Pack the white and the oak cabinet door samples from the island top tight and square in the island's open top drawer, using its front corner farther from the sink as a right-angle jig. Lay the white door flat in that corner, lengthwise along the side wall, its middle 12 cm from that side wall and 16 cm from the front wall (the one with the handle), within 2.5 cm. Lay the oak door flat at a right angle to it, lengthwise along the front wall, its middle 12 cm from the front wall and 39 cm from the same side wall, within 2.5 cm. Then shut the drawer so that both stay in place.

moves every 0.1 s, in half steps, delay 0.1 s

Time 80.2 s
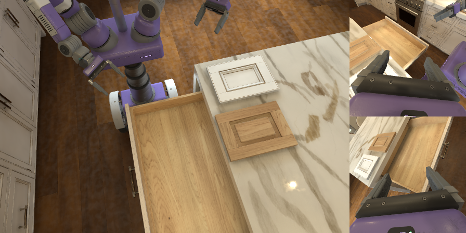C563 R425706394568557455432527432094e354616460 L522685451451550429422510561094e489616508

hold
R499492493497500500500
R494462464489504496500
R487410423474510493500
R474354392460516489500
R461316385452518485500
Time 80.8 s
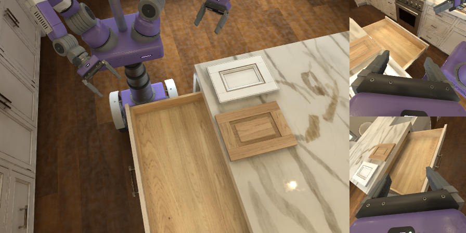C563 R423693383568548444430520432094e353616463 L522685450451550429422510561094e489616508

R452308403452518485500
R453334433460516489500
R467392462475510492500
R486454486489504496500
R496490495496502498500
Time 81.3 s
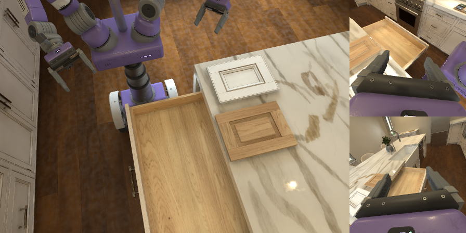C563 R413654364563520425423505437094e349615473 L522685451451550429422510561094e489616508

hold
hold
R501502502
R501512502e500510500 L500510500e500510500
R500528500e500526500 L500526500e500526500
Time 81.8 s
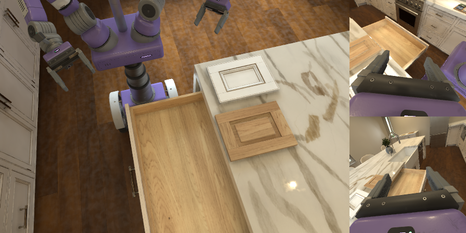C563 R412654364562519424422505437094e349615474 L522685451451550429422510561094e489616508

R500542500e500540500 L500542500e502540499
R500550500e500544497 L500550500e504544499
R500550500e500542497 L500552500e504544499
R500544500e502542499 L500544500e502542499
R500532500e500542503 L500532500e494540502
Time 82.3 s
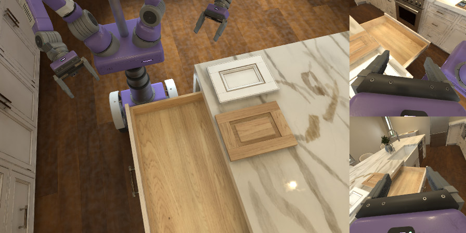C563 R412666364562519424422505437094e349625473 L522697451451550429422510561094e490625508

R500514500e498528504 Le493526504
hold
hold
hold
hold
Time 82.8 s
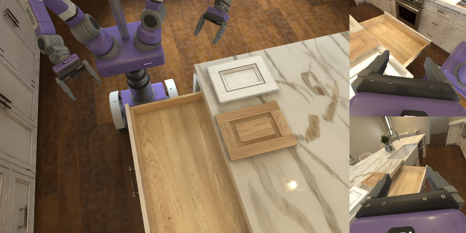C563 R412668364562519424422505437094e349631474 L522699451451550429422510561094e489631508

hold
L500504500502502499500
L500512503503506495500
L497524505506512492500
L496538508510518487500
L497550513513526481500
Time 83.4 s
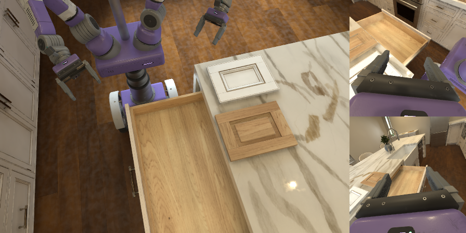C563 R412668364562519424422505437094e349631474 L522702451449553432425511565094e490631508

L500560516517534476500
L505566519520540471500
L511572522522548467500
L519574523521554462500
L532572520521560460500e523512465
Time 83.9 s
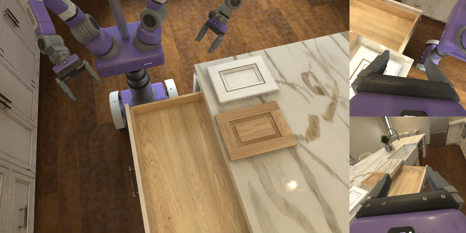C563 R412668364562519424422505437094e349631474 L523718456446574460454513588094e497634505

L545566517521566457500e519510454
L560562510522580448500e516510443
L571550499521584447500e509510444
L577532484519582451500e503508446
L580516471518582452500e497506446
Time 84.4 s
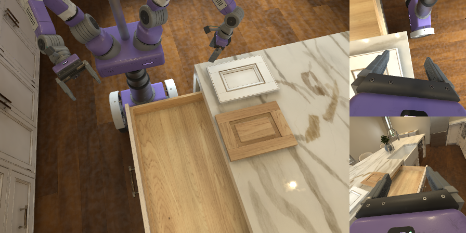C563 R412669364562519424422505437094e349630474 L535735459471596504519502598094e502637493

L579502454516580453500e488504448
L574490439514576457500e482504450
L567478430514572460500e481502454
L554470427514568463500e477500459
L542468425512560467500e475500466
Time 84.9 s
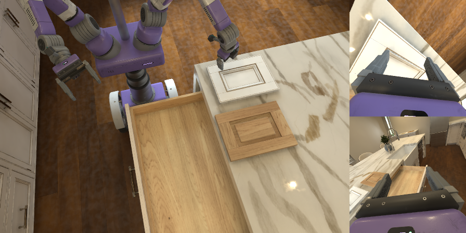C563 R412668364562519424422505437094e349630474 L555734446521595521574470560094e499638479

L531468431510550471500e476500471
L522470441508540478500e480498478
L513476456506530482500
L507486474504518489500
L503496487
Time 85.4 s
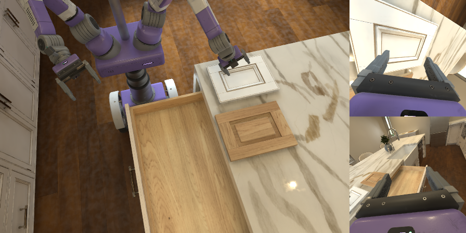C563 R412668364562519424422505437094e349630474 L563726429551585513582447522094e493638472

hold
L500500500500500500500
hold
L498500501
L497520503
L494548502
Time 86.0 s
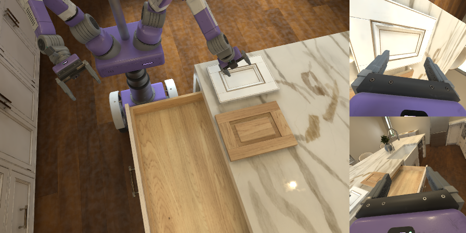C563 R412668364562519424422505437094e349630474 L563726427553584512582446519094e493638472

L493568501
L490574500500498500500
L468554495
L439522488
L420502480
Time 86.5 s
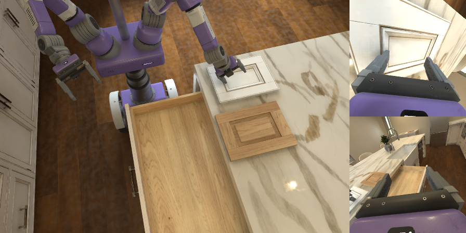C563 R413669364562519424422505437094e349630474 L560741428553584513582446519094e492642463

L407504478
L403504476
L405506475500502503500
L411504477
L417504480
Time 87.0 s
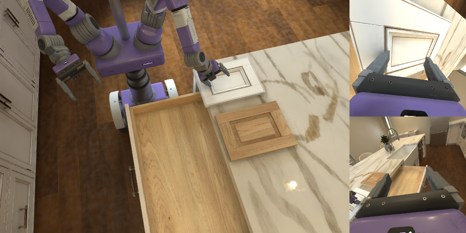C563 R413668364562519424422505437094e349630474 L539740423554583512581444519092e483639463

L442490486504500492500
L465466492508500478500
L467458491508500468500
L449468488508500462500
L432482483510500461500
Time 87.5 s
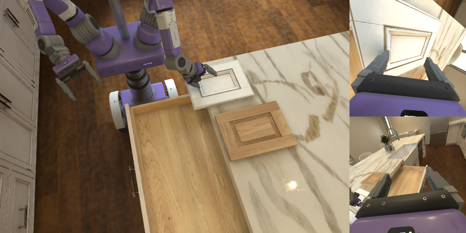C563 R412668364562519424422505437094e349630474 L525735419565575515573434517094e473637461

L425490481510500461500e398532451
L431500484508500462500
L443510487508500462500
L458524490510500461500
L472538491511500463462
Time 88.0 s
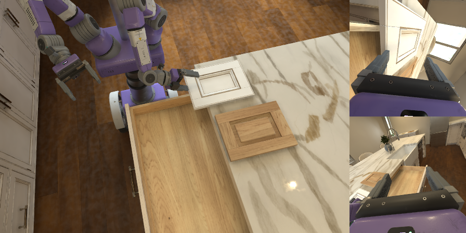C563 R412668364562519424422505437094e349630474 L507733416587546520545411511094e448647448

L481546495509500464500
L485548497508500462500
L485548497508500462500
L485548497508500465500
L490536498507500477500
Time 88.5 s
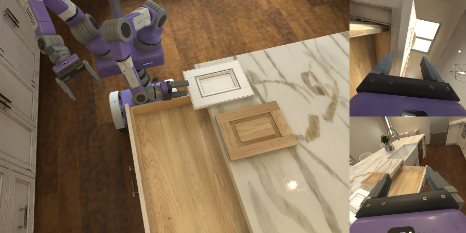C563 R412668364562519424422505437094e349630474 L501745414597511522511401503066e430673435

hold
hold
hold
L532500508500500500488
L564500515
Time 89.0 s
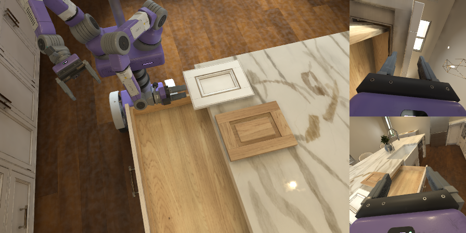C563 R412668364562519424422505437094e349630474 L500749414597500523500400500056e427683432

L579500521
L571500517
L543500512
hold
hold
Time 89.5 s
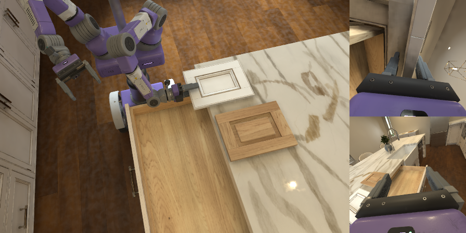C563 R412669364562519424422505437094e349630474 L516749418597500523500400500044e433683429

L500500500500500500460
L500500500500500500460
L500500500500500500470
hold
hold
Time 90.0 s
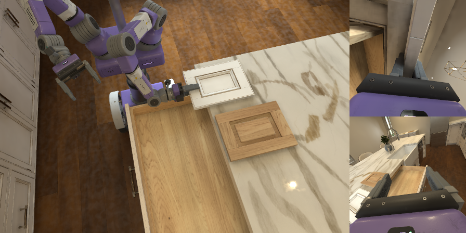C563 R412668364562519424422505437094e349630474 L516749418597500523500400500023e433683429

hold
L490470498
L479436494
L463408486
L448408478
L429434457501500494500
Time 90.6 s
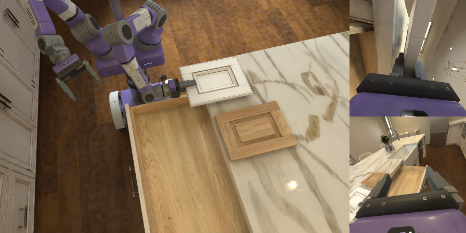C563 R413668364562519424422505437094e349630474 L511736416597503523503400500023e432672434

L416464442
L409482435500502497500
L409486435500502497500
L409488435500502497500
L410488434500504497500
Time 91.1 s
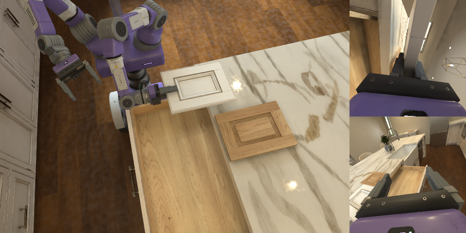C563 R412669364562519424422505437094e349630474 L488729401597506524506400501024e426670438

L410488434500504497500
L411490435500502497500
L415496437500502500500
L428506443497504503500
L461528465496504508500
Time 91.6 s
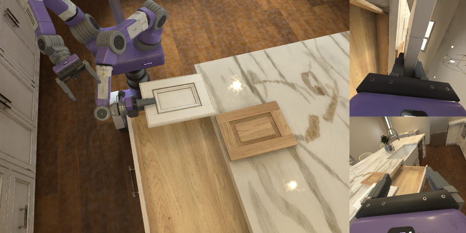C563 R412669364562519424422505437094e349630474 L464727384597511524511401502024e422683434

L496550488496502514500
L518562500497500515500
L525564505497500515500
L526564507496500514500
L528562509496500514500
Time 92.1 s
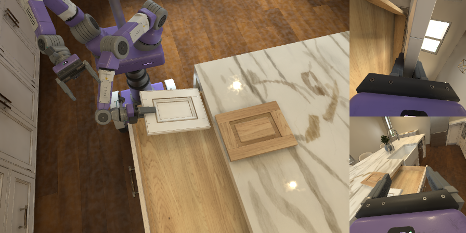C563 R412669364562519424422505437094e349630474 L464743381593529521529404506024e424688432

L533558509497498513500
L539554510498498507500
L543546512
L543538512502500496500
L543532512
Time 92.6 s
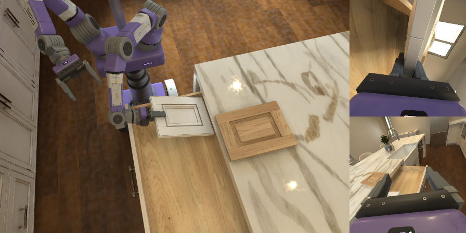C563 R412669364562519424422505437094e349630474 L474758384589540520539408509023e429687430

L539530510
L523518507
hold
L498496501
L498496501502500493500
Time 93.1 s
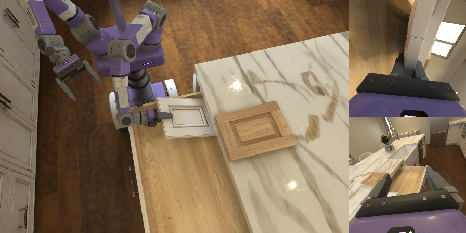C563 R412669364562519424422505437094e349630474 L481764385589540521539409509023e432689428

L500496503501500492500
hold
hold
L500494500502500493500
hold
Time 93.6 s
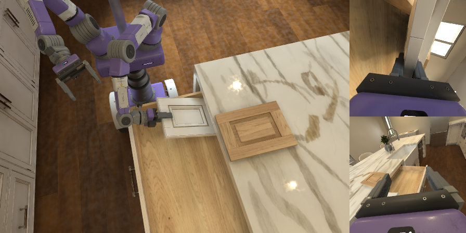C563 R412669364562519424422505437094e349630474 L480764385590539521538408509023e432690428

L494510499499500506540
L485528497495500517540
L476540496493500523540
L472550494492500532540
L478550495492500538540
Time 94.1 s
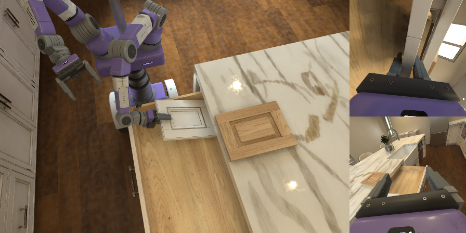C563 R412668364562519424422505437094e349630474 L477771384584551519550414511038e433689427

L481550495492500538534
L481550495491500533500
L481550495493500526500
L478542495495500519500
L475532495497500513500
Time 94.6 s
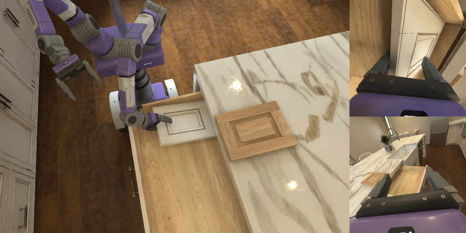C563 R412669364562519424422505437094e349630474 L472784383566574515572432516080e440686426

L472516494
L469506494
L477488493498500504500
L490466498497500513500
L513460510495500519500
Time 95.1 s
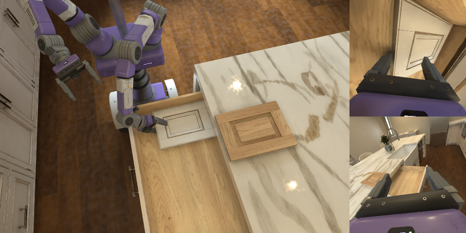C563 R412669364562519424422505437094e349630474 L465786381562577514575437518080e439689426

L538472531495500525500
L554490547494500528500
L560504554493500529500
L557510551493500526500e579450518
L549510545495500522500e572466516
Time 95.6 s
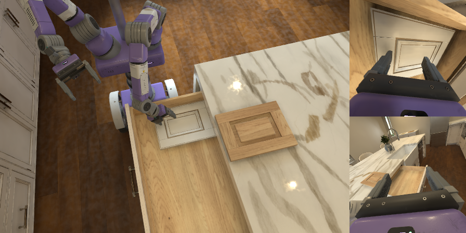C563 R412668364562519424422505437094e349630474 L477782392542591509588457520080e454669430

L532508530497500515500
L514504514
hold
hold
hold
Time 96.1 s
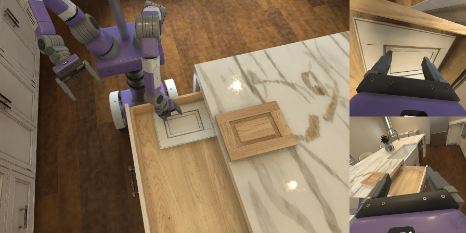C563 R412669364562519424422505437094e349630474 L483783397533594507592466521080e464664432

L502522499
L495538497
L468530495
L435510493
L417500493
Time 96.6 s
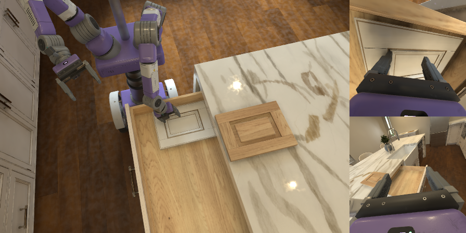C563 R413669364562519424422505437094e349630474 L479788396534594508591465521078e462668430

L406500492
L407502490
L413502491
L428502494
L443502497
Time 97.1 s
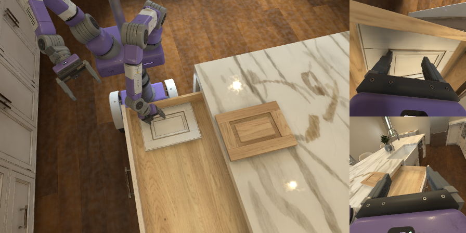C563 R413668364562519424422505437094e349630474 L459788394535593508591464522078e449671430

L452502498
L456502500
L468502502
hold
hold
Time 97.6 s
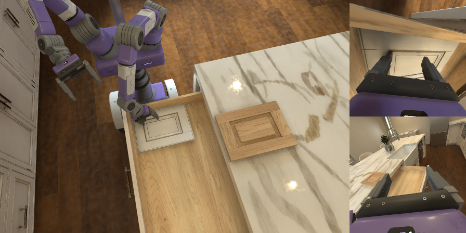C563 R412669364562519424422505437094e349630474 L451788393534594507591465522078e444672430

hold
L507474502507508502500
L523446499511518501500
L543430493516526500500
L558432492518532500500
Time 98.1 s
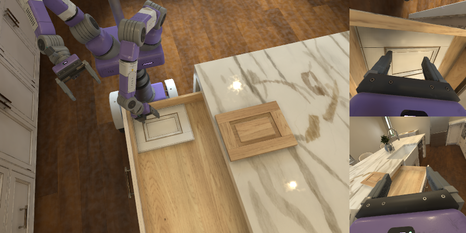C563 R412668364562519424422505437094e349630474 L454781393535593509593465512080e448668431

L564436489518534500500
L564438489518534500514
L564438489519534498500
L566436490519534498500
L565436488519534498500
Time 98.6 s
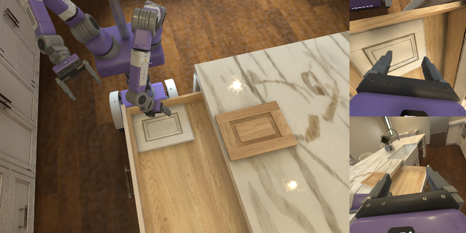C563 R412668364562519424422505437094e349630474 L471763390538591513591465477085e461660435

L568436488519532498500
L568438488517532499500
L571440489518534500500
L575444488520534499500
L579450490519534498500
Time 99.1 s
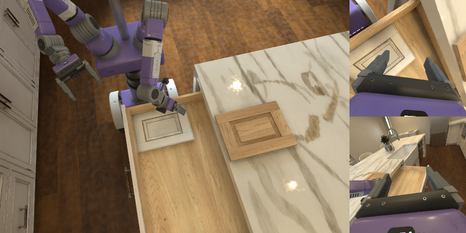C563 R412668364562519424422505437094e349630474 L489746387543589516578472445094e472655440

L586458489519534498500
L592464490517534499500
L599476489517534499500
L603484491519534498500
L608496490519532498500
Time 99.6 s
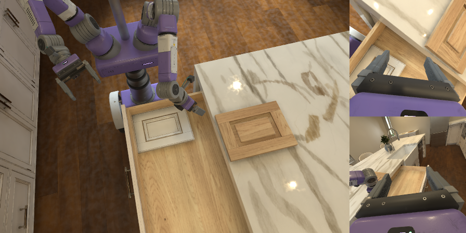C563 R412668364562519424422505437094e349630474 L514737384549586516556483419094e482655442

L610502490517532499500
L612508492516532500500
L609510491514530499500
L599510492513526497500
L581510491512522498500
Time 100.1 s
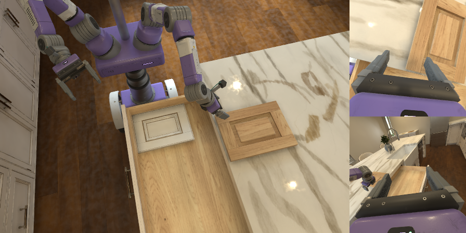C563 R412668364562519424422505437094e349630474 L543738381554583514531496405094e493662441

L546504493507514499500
L516502497
hold
hold
L500526500
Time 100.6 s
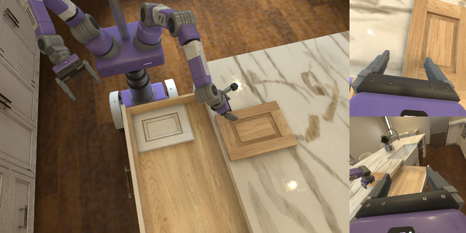C563 R412668364562519424422505437094e349630474 L551739380556582514523500403094e497668440

L498548501
L494542502500502500500
L491516508
L487502534500514500500
L485500564500526500500e509424562
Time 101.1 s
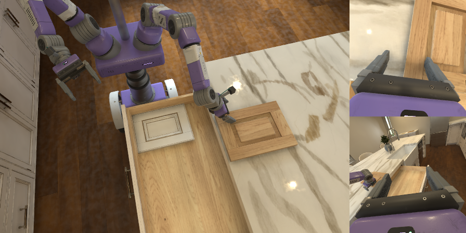C563 R412669364562519424422505437094e349630474 L550747382556582512521500402094e497669439

L482500579500532500500
L481500578501530502500
L490486552501520502500
L505470516
L534470469502502493500
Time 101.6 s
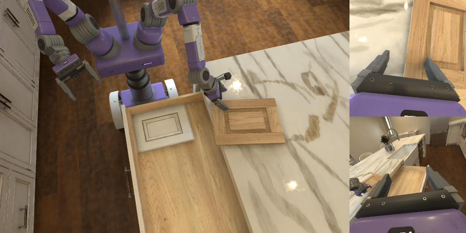C563 R412668364562519424422505437094e349631474 L547745397558582498498499400094e498651455

L557484430500500482500
L570498409501500476500
L572498405501500473500
L568496416500500474500
L559496426498500478500
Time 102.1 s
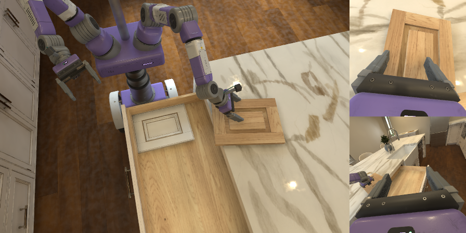C563 R412669364562519424422505437094e349631474 L563741378571571499499501400094e498664443

L538498451499500486500
L516500479
hold
L500498500499502498500
hold
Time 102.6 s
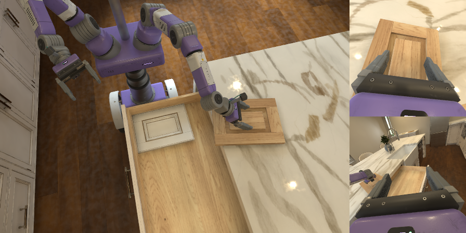C563 R412668364562519424422505437094e349631474 L570741370576565499499500400094e498678435

hold
L502514499507496499500
L503528497513494500500
L503526500
L502510506
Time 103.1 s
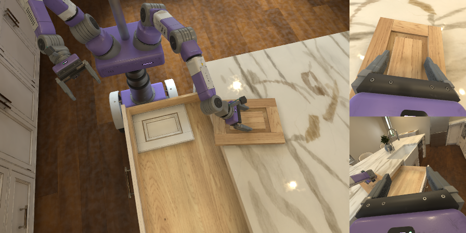C563 R412669364562519424422505437094e349631474 L570745369577564504500506400094e498683433

L499504508494500499500
L498508504487500500500
L500508503
hold
hold
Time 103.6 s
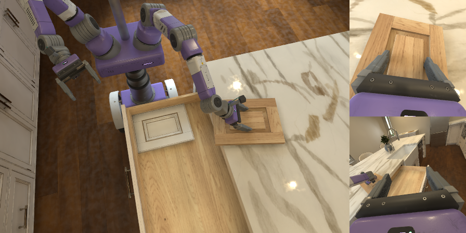C563 R412669364562519424422505437094e349631474 L570746370577564500500500400094e498681434

L501502502500500500460
L501502502500500500460
L501502502500498500460
hold
L501502502500500500460
L501502502500500500490
L501502502500500500490
L501502502500500500490
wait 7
L486474496500508500500
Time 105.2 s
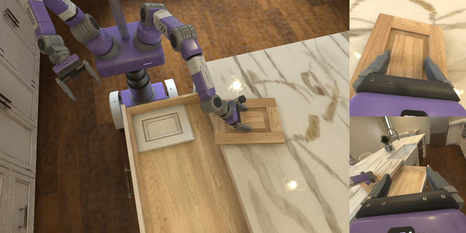C563 R412669364562519424422505437094e349631474 L570746370577564501501500400092e498681434

L467452485500518500500
L437448466499530498500
L409470455499534498500
L398488444500536500500
L399494443500536500500
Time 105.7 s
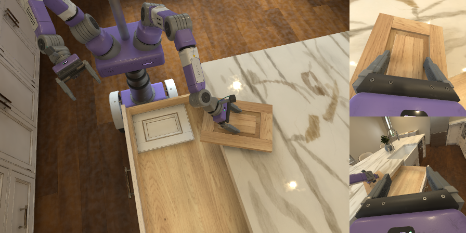C563 R412668364562519424422505437094e349631474 L555739363575564483478500402092e493669437

L399496446500538500500
L399494446500538500500
L399494446500538500500e477488498
L399496446499536498500
L397496447499536498500
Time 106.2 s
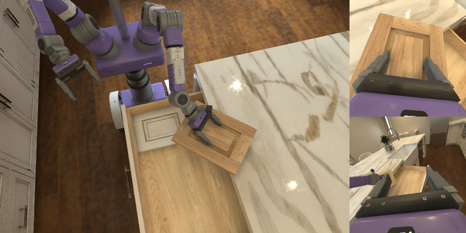C563 R412669364562519424422505437094e349631474 L528739348564565458445500416092e485663437

L396496445500538500500
L396496445500538500500
L402498446500538500500
L403508445500538500500
L408520444497538500500
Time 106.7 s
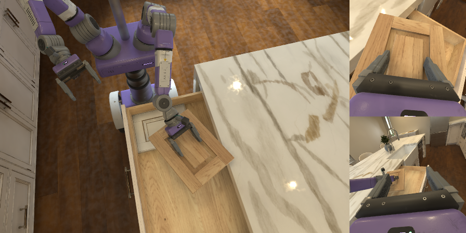C563 R412669364562519424422505437094e349630474 L501739333545565439419500441092e478664435

L416540442497538500500
L429558442500536500500
L443574443500532500500
L451582450498528501500
L465594467499518498500
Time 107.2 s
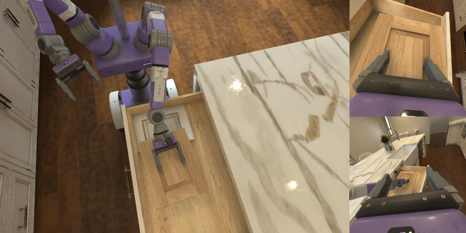C563 R412669364562519424422505437094e349630474 L481755318523565427404500470092e475678427

L478602482499510498500
L486608496e485588481
L492606499
L493592504
L491570508
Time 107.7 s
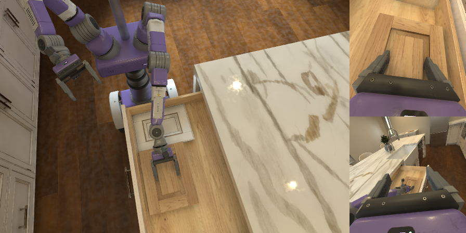C563 R413669364562519424422505437094e349630474 L475783314518564426403500477092e470702421

L486536511
L481512515
L486498511
hold
hold
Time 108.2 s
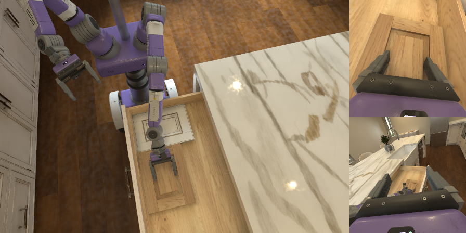C563 R412669364562519424422505437094e349630474 L473790316518564425403500477092e467709421

hold
L497500503500500500510
hold
L497496505
L495470509
L494440512
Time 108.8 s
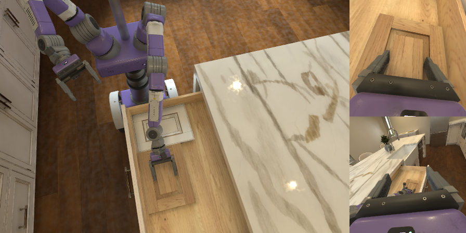C563 R412669364562519424422505437094e349630474 L472790316518564425403500477094e467708421

L493416513
L490408519503498500460
L472408523504496502460
L453420528505492503460
L430446528507488502500
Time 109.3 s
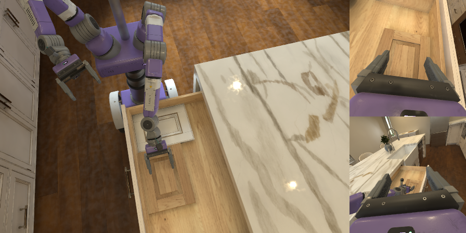C563 R412669364562519424422505437094e349630474 L469768320518564426403500476094e467686423

L412470528510484502460
L400488530511482504460
L399496528511482504460
L399498528511482504460
L401498527509482505469
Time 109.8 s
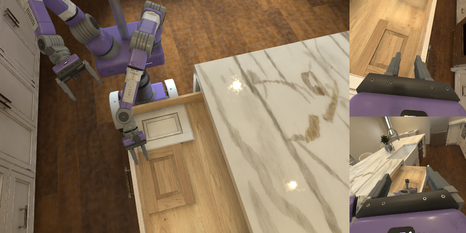C563 R412669364562519424422505437094e349630474 L446760328526570434407499463031e454679426

L401502527509480505500
L405514526510480502500
L435546522508482504500
L470578517508486504500
L499586508505490503500
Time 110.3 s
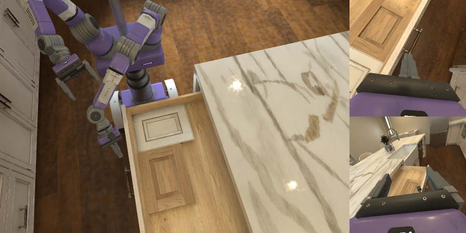C563 R412668364562519424422505437094e349630474 L422763335534577445415500447000e438689426

L508574504504494502500
L508542501500496500500
L503514500
L500500500
hold
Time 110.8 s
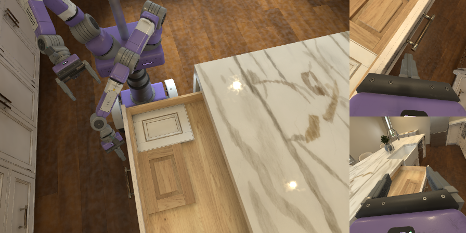C563 R412668364562519424422505437094e349630474 L422778336536579450418500442000e435702425

L504500499
L521500504e525482495
L544500510
L565498517499492498500
L582498521498484494500
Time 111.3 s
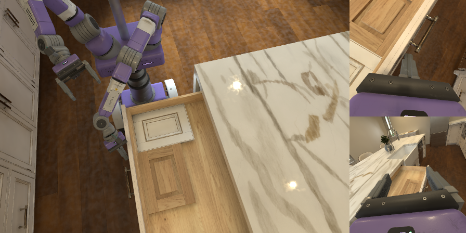C563 R412668364562519424422505437094e349630474 L427779337536579449418500442000e439698424

L612498527496470488500
L622498530494464487500
L621498531495462484500
L616498532495462484500
L613498532493462485500
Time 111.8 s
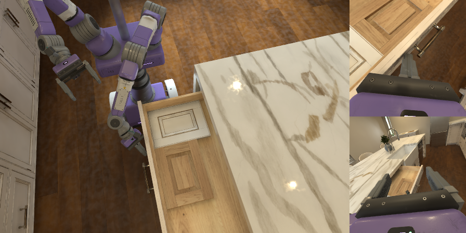C563 R412669364562519424422505437094e349630474 L451779342552573456433502426000e446691423

L616498532493460485500
L620498534493460485500
L619498535494462487500
L617498533494462487500
L617500533493462485500
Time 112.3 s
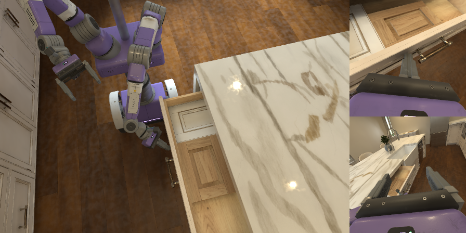C563 R412669364562519424422505437094e349630474 L480778349572563471461503408000e452693422

L617500533493462485500
L615500533494466487500
L608500531497474490500
L601500532498484494500e552504501
L596500530500492497500
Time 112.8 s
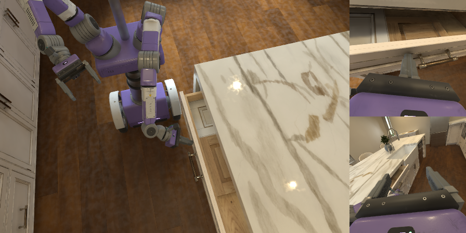C563 R412669364562519424422505437094e349630474 L508778355584554490488500401000e461701421

L594500529
L590500528
L581500524
L565500519
L549500516
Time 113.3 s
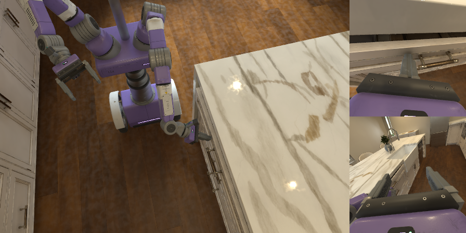C563 R412668364562519424422505437094e349631474 L530778361584553492490500400000e474698422

L539500512
L536500512
L526500510
hold
L502502499500500500510
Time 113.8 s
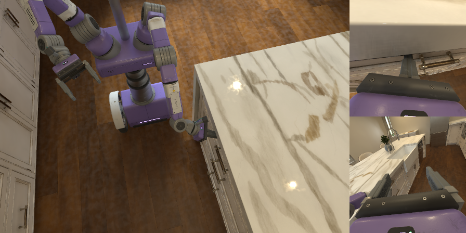C563 R412668364562519424422505437094e349631474 L539778364584553493491500400000e478697423

L502502499500500500505
hold
hold
hold
hold
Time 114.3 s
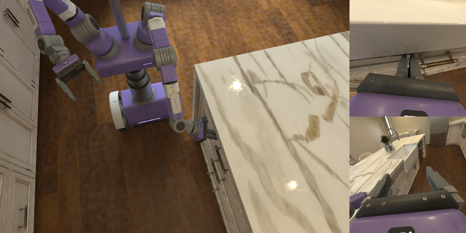C563 R412669364562519424422505437094e349631474 L539778363584553492491500400009e478698423

L503500503
L501500502500500500506
L481496495
L454490488500500500540
L426482488501504507540
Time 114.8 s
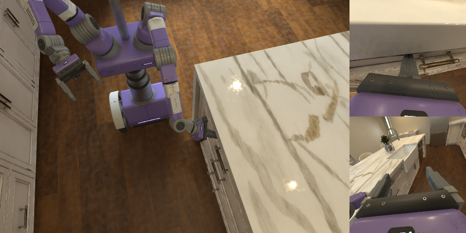C563 R412669364562519424422505437094e349631474 L538778363584553492491500400000e477697423

L412474497502508512540
L408464508504514517540
L406460515505518522540
L416462517503516523540
L427468515504514520540
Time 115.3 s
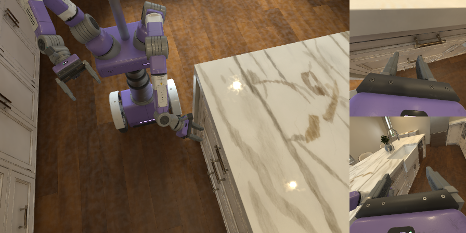C563 R412668364562519424422505437094e349631474 L516770363576563486481501402054e470681425

L456480510504510515500
L483492504
L498500501
hold
hold
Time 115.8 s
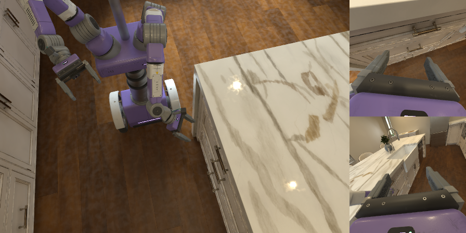C563 R412669364562519424422505437094e349631474 L505766366568571482474500403094e470671429

hold
hold
hold
hold
hold
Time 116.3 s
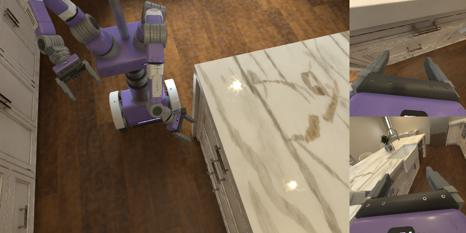C563 R412668364562519424422505437094e349631474 L505766366568571482474500403094e470671429

hold
hold
hold
hold
hold
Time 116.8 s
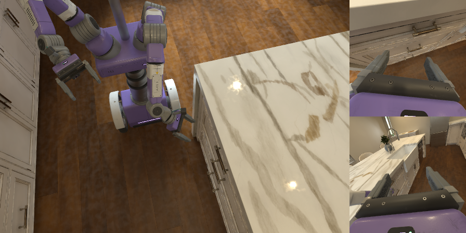C563 R412668364562519424422505437094e349631474 L505766366568571482474500403094e470671429

done
